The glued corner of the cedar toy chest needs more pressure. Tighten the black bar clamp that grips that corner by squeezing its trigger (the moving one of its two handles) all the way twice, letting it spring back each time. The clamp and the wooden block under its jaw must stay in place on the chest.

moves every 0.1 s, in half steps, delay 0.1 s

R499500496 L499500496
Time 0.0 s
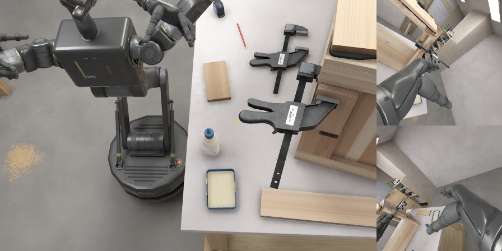C560 R358680418595530493491505401096t515488623i521606624m504606625r487607622l472604602e265726441 L464680419495518402400494504096t515512623i521394624m504394625r487393622l472396602e495710506

L506498493503504497500
L515496488507510489500
L527492481511516483500
L538492475514520476500
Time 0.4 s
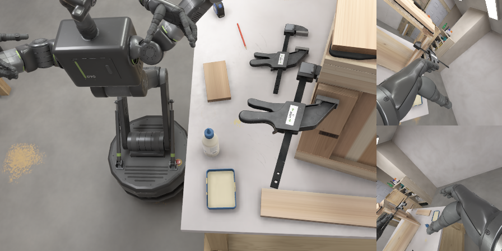C560 R358681418595530493491505401096t515488623i521606624m504606625r487607622l472604602e265726441 L466680418491521403400498508096t515512623i521394624m504394625r487393622l472396602e497711506

L545492473516524473500
L545494471516526468500
L543494473514524469500
L542494474512524470500
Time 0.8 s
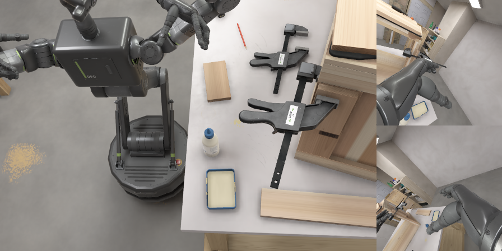C560 R358681418595530493491505401096t515488623i521606624m504606625r487607622l472604602e265726441 L473679414482531407403512523096t515512623i521394624m504394625r487393622l472396602e504719501

L539494473512524468500
L540496470512526468500
L540498470509524467500
L541500472509526467500
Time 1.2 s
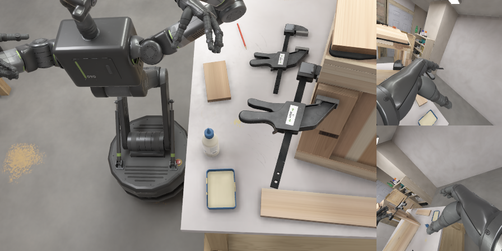C560 R358681418595530493491505401096t515488623i521606624m504606625r487607622l472604602e265726441 L482679409474545414415531542096t515512623i521394624m504394625r487393622l472396602e508726496

L539500473507524466500
L539502473507524466500
L539502473505524466500
L539502473505524466500
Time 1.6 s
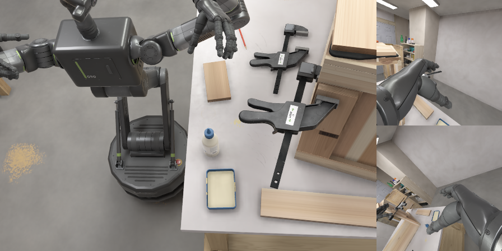C560 R358681418595530493491505401096t515488623i521606624m504606625r487607622l472604602e265726441 L490680404472555421432546557096t515512623i521394624m504394625r487393622l472396602e511731491

L539502473503524467500
L539506473502524465500
L537506474500524466500
L537508474500524464500
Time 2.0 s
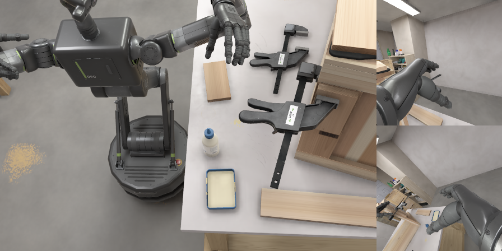C560 R358681418595530493491505401096t515488623i521606624m504606625r487607622l472604602e265726441 L499681400473563427454558567096t515512623i521394624m504394625r487393622l472396602e513734487

L537508474498524465500
L538510475496524465500
L538510475496524465500
L538510475494524466500
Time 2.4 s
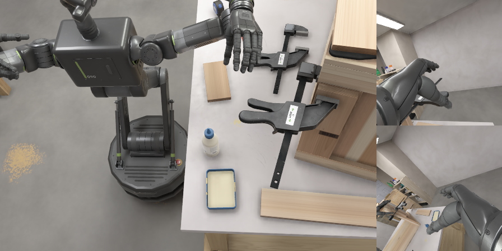C560 R359681418595530493491505401096t515488623i521606624m504606625r487607622l472604602e265726441 L507683395476568430479567572096t515512623i521394624m504394625r487393622l472396602e513735483

L536510476494522466500
L530510478493518470500
L524508483494514477500
L515506488494510483500
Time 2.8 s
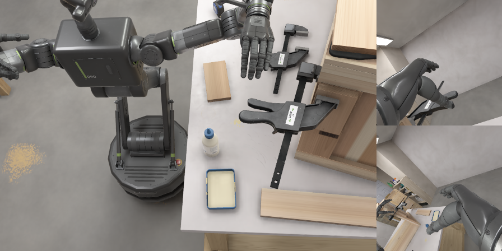C560 R358681418595530493491505401096t515488623i521606624m504606625r487607622l472604602e265726441 L513686391480570431502571571096t515512623i521394624m504394625r487393622l472396602e513734481

L508504493497508491500
L502502495
hold
hold
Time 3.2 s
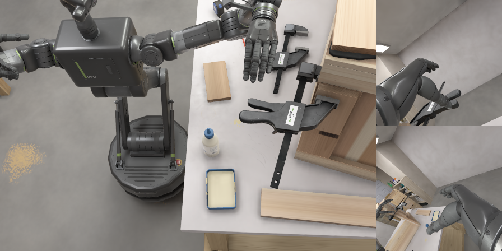C560 R358681418595530493491505401096t515488623i521606624m504606625r487607622l472604602e265726441 L516687390481569430511572569096t515512623i521394624m504394625r487393622l472396602e513734479

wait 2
L495498498
L495496498
L495496498
hold
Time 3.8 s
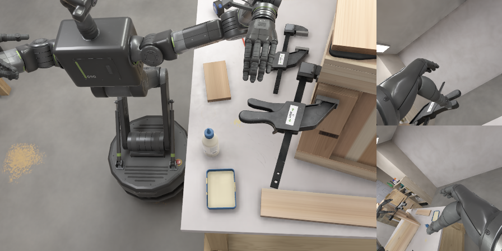C560 R358681418595530493491505401096t515488623i521606624m504606625r487607622l472604602e265726441 L516687390481569430511572569096t515512623i521394624m504394625r487393622l472396602e513734479

hold
L498520494501500497500
L500546489504500499500
L504574482506500498500
L507584474508500497500
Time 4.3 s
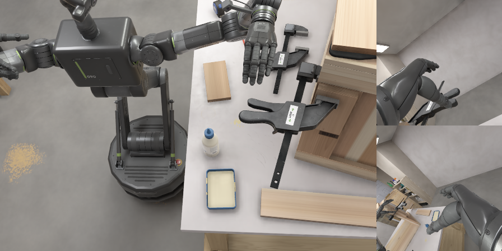C560 R358681418595530493491505401096t515488623i521606624m504606625r487607622l472604602e265726441 L516689389482570431512571569096t515512623i521394624m504394625r487393622l472396602e514737479

L506590464511500496500
L501584455514500497500
L494562449512498498500
L491540448
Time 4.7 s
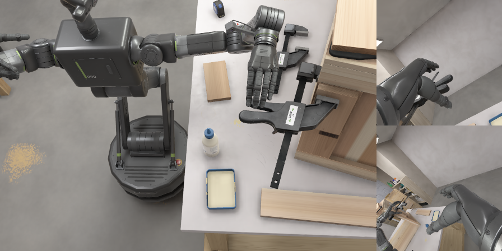C560 R359681418595531493491505401096t515488623i521606624m504606625r487607622l472604602e265726441 L518708383483575436513566574096t515512623i521394624m504394625r487393622l472396602e516749475

L490518455
L488508462
L490500472
L492500477
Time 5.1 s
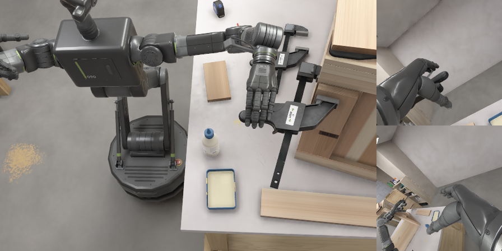C560 R358681418595530493491505401096t515488623i521606624m504606625r487607622l472604602e265726441 L516713374484577438512564576096t515513623i521394624m504394625r487393622l472396602e515747475

L493500481
Lt500495502
L493502488t500493503
L493502488t501490503
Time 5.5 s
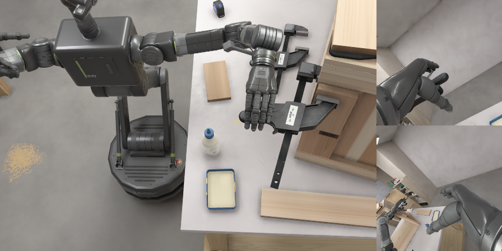C560 R359680419595530493491505401096t515488623i521606624m504606625r487607622l472604602e265726441 L516713373484576438512564576096t515519621i521394624m504394625r487393622l472396602e515744475

Lt501489504
Li500501500m500514501r500509501
Li501512503m500518501r499518503
Li502518504m499516502r497519503
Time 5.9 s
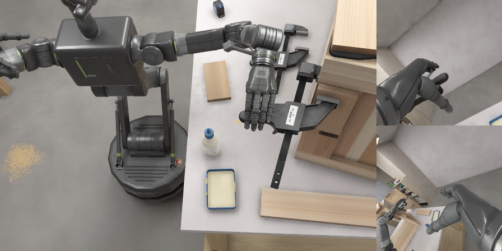C560 R359680418595530493491505401096t515488623i521606624m504606625r487607622l472604602e265727441 L516713373484576438512564576096t515519620i521395624m504396626r487395622l472396602e515744475

Li503519503m499518498r497519501
R496500495 Li502519502m500518498r499518499
Li501519500m501517497r500518498
Li500518499m501517495r501517497
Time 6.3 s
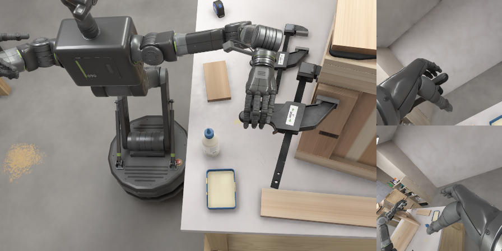C560 R358680418595530493491505401096t515488623i521606624m504606625r487607622l472604602e265727441 L516713373484576438512564576085t515518621i524416628m503421625r485419624l471396602e515744475

Li499518498m501516494r502517496
Li498518496m501516493r502517495
L495502491502500499500i498518496m501516493r502516494
Li497518495m501515492r502516494
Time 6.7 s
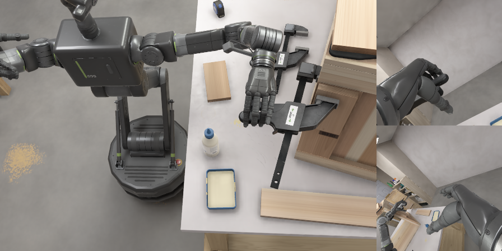C560 R358681418595530493491505401096t515488623i521606624m504606625r487607622l472604602e265727441 L515713372484576437513565575075t515522619i524432628m504432623r486433622l471396602e515744474

Li497517495m501515493r502516494
Li497517495m500515493r502516493
Lm500515493
L495504491
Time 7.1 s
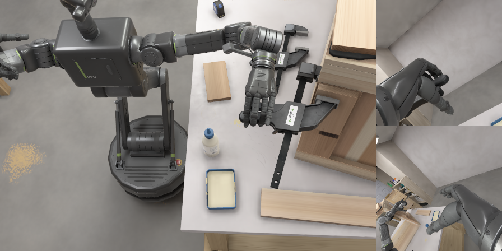C560 R358681418595530493491505401096t515488623i521606624m504606625r487607622l472604602e265726441 L515713371484576437513565575073t516523619i523435627m505435621r486436621l471396602e515743474

L492504484
L488504474
L487504471
L486504469
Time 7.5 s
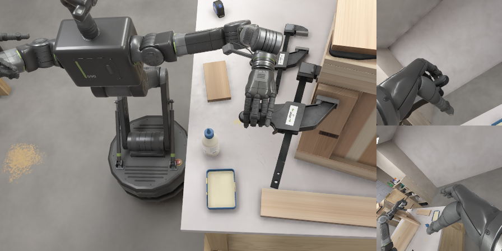C560 R359680418595530493491505400096t515488623i521606624m504606625r487607622l472604602e265726441 L515713370484576437513565575070t516524618i523440626m505439620r486440619l471396602e514741474

L485506471
L485506471i499510496m500509495r501509495
L485506471i499510496m500510494r502509495
L485504471i498511495m500510494r502510495
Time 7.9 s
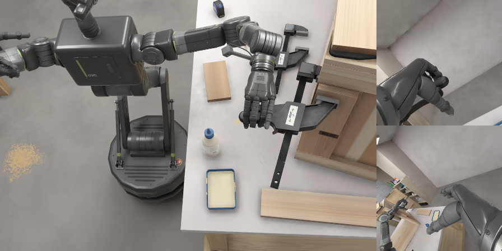C560 R359680419595531493491505401096t515488623i521606624m504606625r487607622l472604602e265727440 L515713368484576437513565575064t516524618i522446624m505444617r487446617l472396602e514738474

L485504471i498510495m500509494r502509494
L486504473i498511494m499509493r501509494
L486504473i499510494m499509493r501509494
hold
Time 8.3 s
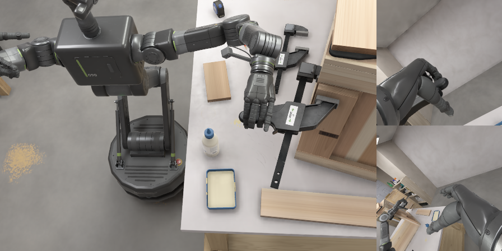C560 R359680419595531493491505401096t515488623i521606624m504606625r487607622l472604602e265727440 L514713367484577438513564576060t515525618i520452622m505448614r489451614l472396602e513737473

L487504471r501509494
Lm500509493r501510493
hold
L486504469r499510492
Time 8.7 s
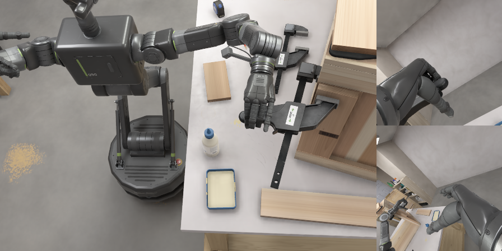C560 R359680419595530493491505401096t515488623i521606624m504606625r487607622l472604602e265727440 L514713367484577438513564576060t516526617i518453621m505449614r491452613l472396602e513736473

hold
hold
hold
hold
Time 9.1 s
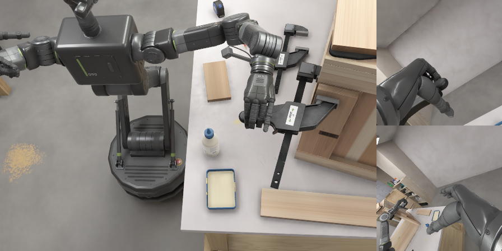C560 R359680419595530493491505401096t515488623i521606624m504606625r487607622l472604602e265727440 L514713367484577438514564576061t516527617i518453621m505449614r489453613l472396602e513735473

L492502484500498500500t500491504i501504498m500505497r500505496
L491504482t500499500i499500500m500501500r500501500
L493504486t500501500i500499500m500499500r500499500
L496504495i500498500m500499500r500499500
L499506503i500498500m500498500r500498500
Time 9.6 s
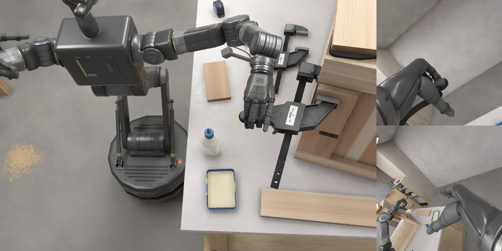C560 R358680418595530493491505401096t515488623i521606624m504606625r487607622l472604602e265727440 L514713367484577438514564575061t517526617i518452621m506448615r489452614l472396602e513737473

R498500494 L500504506t500501500i499497500m500497500r500497500
L502502512t500493503i499481502m500485505r500481504
L506500521t499489505i501465503m500468509r500461506
L510500528t498489504i501458502m500459508r500454505
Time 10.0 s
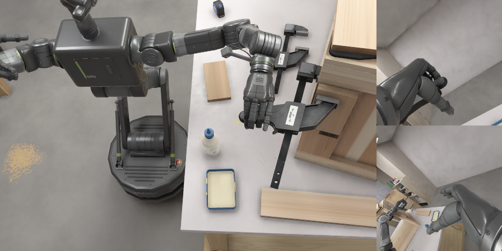C560 R358681417595530493491505401096t515488623i521606624m504606625r487607622l472604602e265727441 L514713368484577438513564576064t517522619i517445622m506441617r489444615l472396602e514741474

L510500526t497487505i501462501m499473505r499465503
L507498519t497487505i502479500m499480501
L503498514t496488504m499489500r499494500
L502496510i502497499r500496500
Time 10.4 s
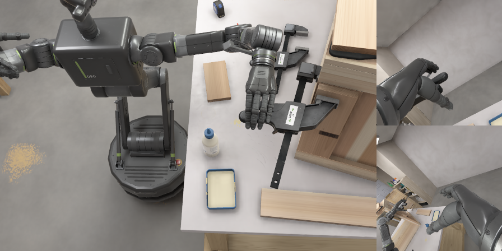C560 R359680418595530493491505400096t515488623i521606624m504606625r487607622l472604602e265726441 L516714374484576438512564576096t517514623i519397625m505402626r488397622l472396602e515746474

Lr500497500
L497496503t499498500
L496498501t499500500i501499500
L493498494t500502500
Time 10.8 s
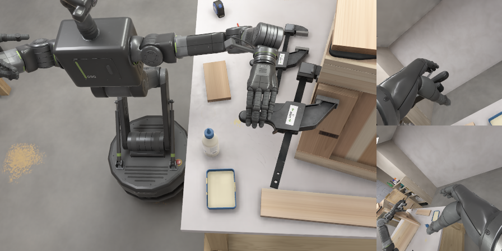C560 R359681418595530493491505401096t515488623i521606624m504606625r487607622l472604602e265726441 L517714375484577438513564576096t513506625i520395624m504394626r488393622l472396602e516748474

L493500486t501505499
L491498482t502505499
L491500482t503503499
L492500484
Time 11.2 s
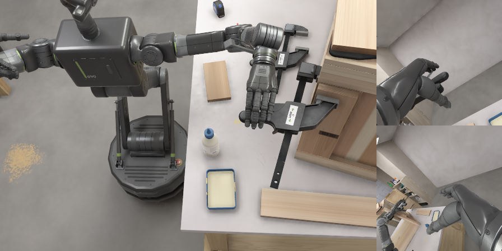C560 R359680418595530493491505401096t515488623i521606624m504606625r487607622l472604602e265726441 L516713374484577438513564576096t513512623i521394624m504394626r488393622l472396602e515746475

Lt503497501
R495500493 Lt503494503
Lt503491504
L492502490500498500500t503490504
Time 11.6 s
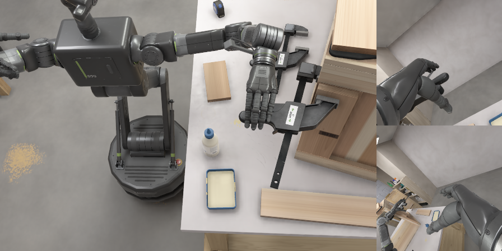C560 R359680418595530493491505401096t515488623i521606624m504606625r487607622l472604602e265727441 L516713374484577438513564576096t514519620i521394624m504394626r488393622l472396602e515744475

Lt503489504
Lt504490504
Lt504490503
Li500501500m500513500r499509501
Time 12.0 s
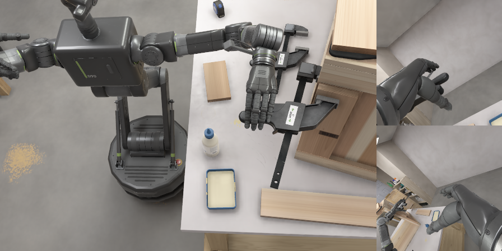C560 R359680418595530493491505401096t515488623i521606624m504606625r487607622l472604602e265727441 L516713373484577438513564576096t514516622i521394624m504394626r488393622l472396602e515744475

Li501512503m499518501r499518503
Li502518504r497519503
Li503519503m499518498r497519501
Li502519501m500518497r499518499
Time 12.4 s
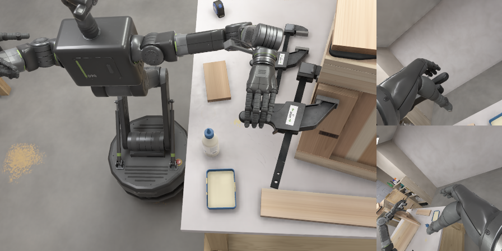C560 R359680418595530493491505401096t515488623i521606624m504606625r487607622l472604602e265727441 L516713374484577438513564576092t515517621i523408628m504411626r486411625l472396602e515745475

Li501519500m501517497r500518498
Li500518499m501516495r502517497
Li499518497m501516494r502517496
Li498518496m501516493r502517495
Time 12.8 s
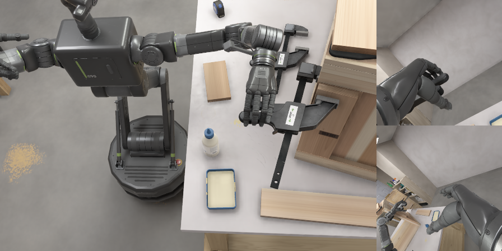C560 R358680418595530493491505401096t515488623i521606624m504606625r487607622l472604602e265727441 L516713373484576437513564575072t514515622i525428628m504429623r486428623l471396602e515744475

L494502496i498518496m501516493r501517495
Li497517496m501515493r501517494
Li497517495m501515493
L496504501
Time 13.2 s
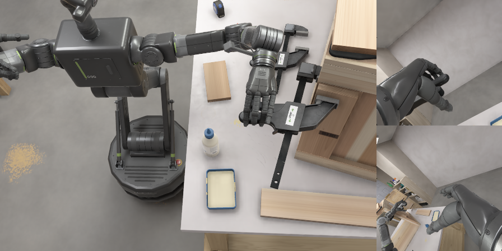C560 R359680418595530493491505401096t515488623i521606624m504606625r487607622l472604602e265726441 L516713372484576437514565575072t515518621i524431628m505432622r485431623l471396602e515744474

hold
hold
L493504498
L492504490
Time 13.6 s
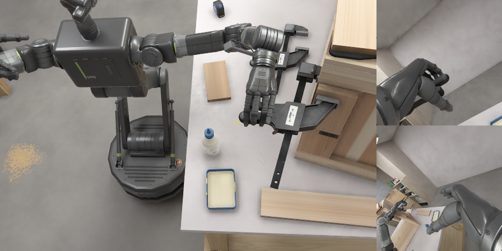C560 R358681417595530493491505401096t515488623i521606624m504606625r487607622l472604602e265726441 L516713372484576437514565575072t515518621i524431627m506432622r485432622l471396602e515744475

L489504481
L486504473
L484504468
L483504466
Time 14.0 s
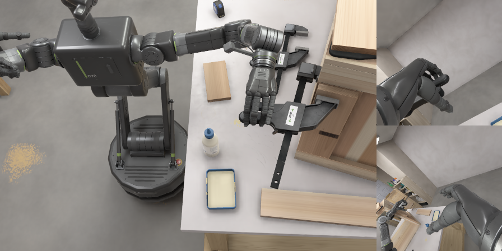C560 R359680419595531493491505400096t515488623i521606624m504606625r487607622l472604602e265726441 L516713371484576437514565575071t516520620i524433627m506434621r485434622l471396602e515742475

L483506466r502513495
L482506468i498513496r502512495
L482506468i498513496m500510495r502512495
L482506468i498512495m500510494r502512495
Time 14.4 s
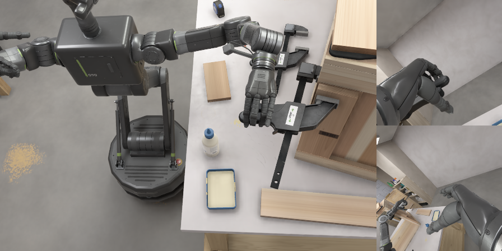C560 R359680419595531493491505401096t515488623i521606624m504606625r487607622l472604602e265727440 L515712370484576437514565575067t516521619i523439625m506439618r486440619l471396602e514739474

L482506468i498512495m499510494r502511495
L482506468
hold
L483506470
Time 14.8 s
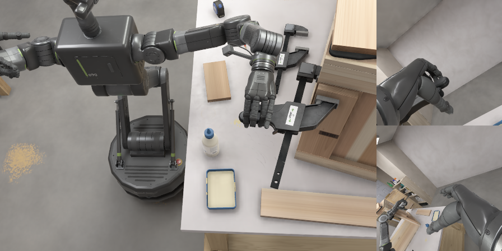C560 R359680419595531493491505401096t515488623i521606624m504606625r487607622l472604602e265727440 L515713369484576437514565575064t515522619i521444623m505443615r487445618l471396602e514738474

hold
L482508468
hold
L482508468
hold
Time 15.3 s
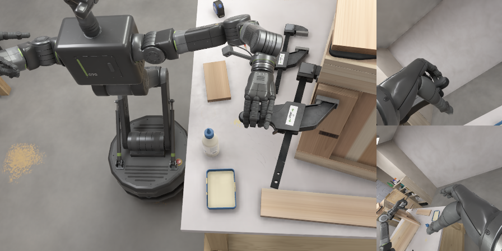C560 R359680419595531493491505401096t515488623i521606624m504606625r487607622l472604602e265727440 L514713368484576437514565575063t515522619i521446623m505444615r487447617l472396602e513737474

L482508468
L481508466
hold
hold
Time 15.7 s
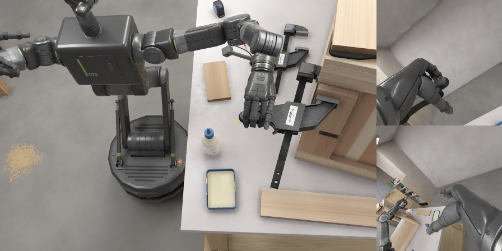C560 R359680419595531493491505401096t515488623i521606624m504606625r487607622l472604602e265728440 L514713368484576437514565575062t515522619i521447622m505445614r487448617l472396602e513737473

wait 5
L481508466
hold
Li499506497m500506497r501505497
Li499509496m500507495r501507496
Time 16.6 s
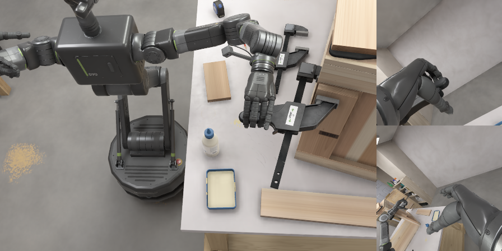C560 R359680419595531493491505401096t515488623i521606624m504606625r487607622l472604602e265728440 L514713368484576437514565575061t515522619i521447622m505445614r487448616l472396602e513736473

Li499510495m500509494r502509494
Li499511494m500509493r502510494
L482506468i500512494m500510493r502510493
Li500512494m501510493r501510493
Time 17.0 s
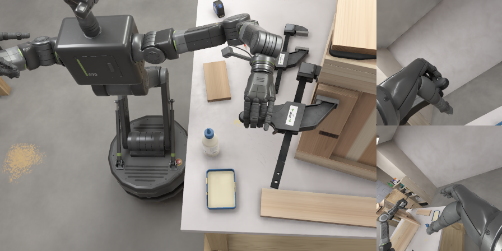C560 R359680419595531493491505401096t515488623i521606624m504606625r487607622l472604602e265728440 L514713367484576437514564575059t515522619i520450621m504447612r489451615l472395602e513736473

L483506472
hold
hold
Lm501511489r499513490
hold
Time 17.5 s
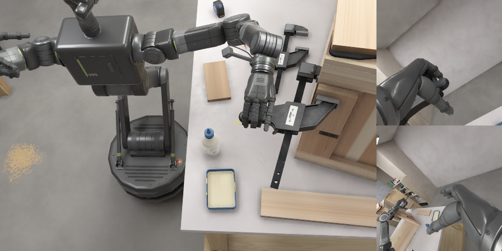C560 R359680419595531493491505401096t515488623i521606624m504606625r487607622l472604602e265727440 L514713367484576438514564575059t516523618i522452620m504449611r491452614l472395602e513736473

hold
Li497511493
Li497512493
hold
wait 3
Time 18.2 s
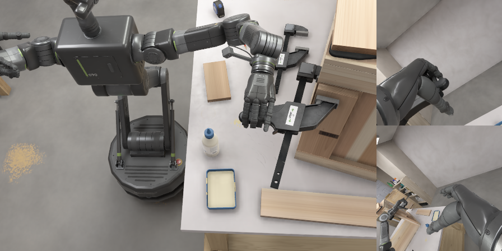C560 R359680419595531493491505401096t515488623i521606624m504606625r487607622l472604602e265727440 L514713367483577438514564575059t516524618i522452620m505449610r489453613l472395602e513736473

L491502488500498500500t501491504i499506497m500506495r500507496
L489506487500496500500t499500500i500501500m500501500r500501500
L490506491t500499500i500499500m499500500r500499500
L490506495i500499500m499499500r500499500
R497500497 L494506500i500499499m500499499r500499499
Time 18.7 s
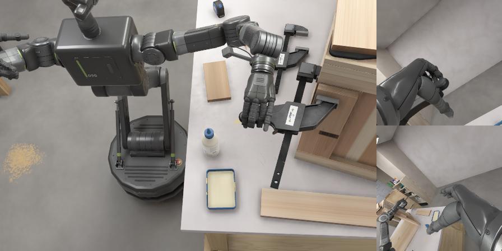C560 R358680418595530493491505401096t515488623i521606624m504606625r487607622l472604602e265727441 L514713367484577438514564575063t514527617i522450621m505447611r489451615l472395602e513737473

L498506505i500497500m500498501r500497500
L500506513t502492504i502480503m499478510r500482504
L504504518t501488506i501466504m498464512r500462505
L508500521t501485506i499455502m499452509r500453504
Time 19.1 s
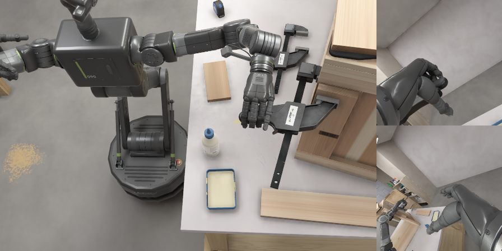C560 R358681417595530493491505401096t515488623i521606624m504606625r487607622l472604602e265727441 L514713368484577438514564576068t515524618i523443622m504440615r489444616l472395602e514741474

L507498519t501485505i497464500m500469503r499465503
L504498516t500486505m501483501r499479500
L500496513t498488504i499492499r499492500
L500496513
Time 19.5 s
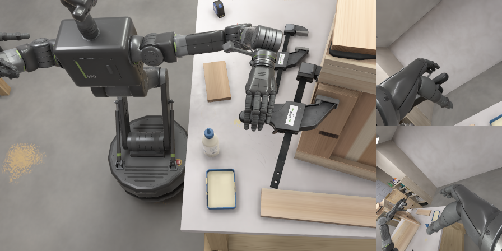C560 R359680418595530493491505401096t515488623i521606624m504606625r487607622l472604602e265726441 L516714373484576437513564575096t517512623i522396625m504395625r488397622l472395602e515746474

L500494513
L501488515500500500500t498495501i500499500
L499480520498500501500t498497500
L494470530496500501500t499500500
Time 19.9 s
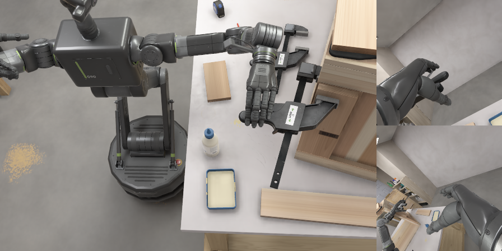C560 R358680418595530493491505401096t515488623i521606624m504606625r487607622l472604602e265726441 L517713376484576437513565575096t515505625i521395625m504394625r488394621l472395602e516748474

L490462538494500502500t500505499
L483450553494500500500t501507498
L477442566492500501500t501506498
L472438574492500501500
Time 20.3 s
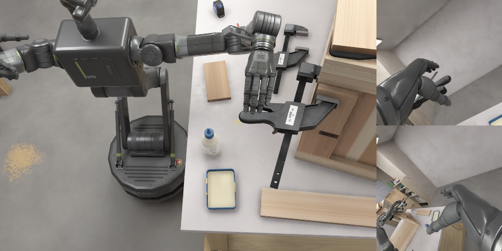C560 R358680418595530493491505401096t515488623i521606624m504606625r487607622l472604602e265726441 L515706383484574434512567573096t514508624i521394624m504394625r488394621l472395602e516750475

L470440575492500501500
L467444574494500500500t500501500
L465446573494500502500
L467454566496500501500
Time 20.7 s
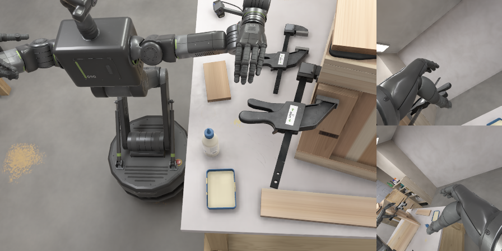C560 R358680418595530493491505401096t515488623i521606624m504606625r487607622l472604602e265726441 L511696396484570431511571569096t515512623i521394624m504394625r488394621l472395602e516749476

L470462558496500501500
L475472543
L481480530498500501500
L487488516
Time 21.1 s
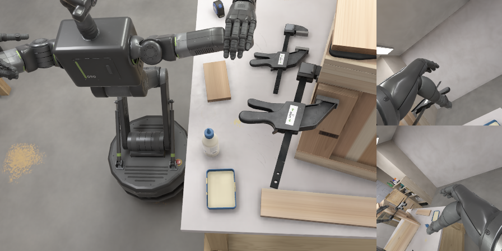C560 R358680418595530493491505401096t515488623i521606624m504606625r487607622l472604602e265726441 L505687409483568428510574567096t515512623i521394624m504394625r488394621l472395602e516747479

hold
hold
hold
hold
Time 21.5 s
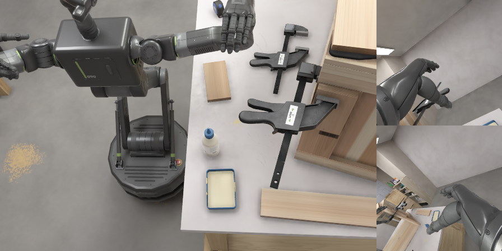C560 R358680418595530493491505401096t515488623i521606624m504606625r487607622l472604602e265726441 L504686412483567428510574566096t515512623i521394624m504394625r488394621l472395602e516746480

hold
hold
hold
hold
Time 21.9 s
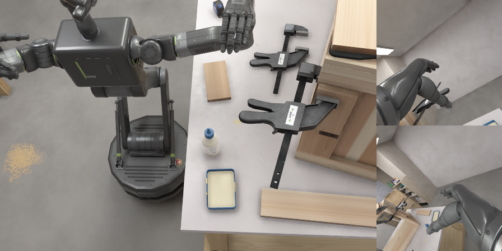C560 R358680418595530493491505401096t515488623i521606624m504606625r487607622l472604602e265726441 L504686412483567428510574567096t515512623i521394624m504394625r488394621l472395602e516746480

hold
hold
hold
hold
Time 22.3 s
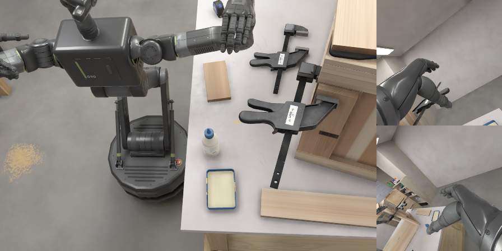C560 R358680418595530493491505401096t515488623i521606624m504606625r487607622l472604602e265726441 L504686412483567428510574567096t515512623i521394624m504394625r488394621l472395602e516746480

done
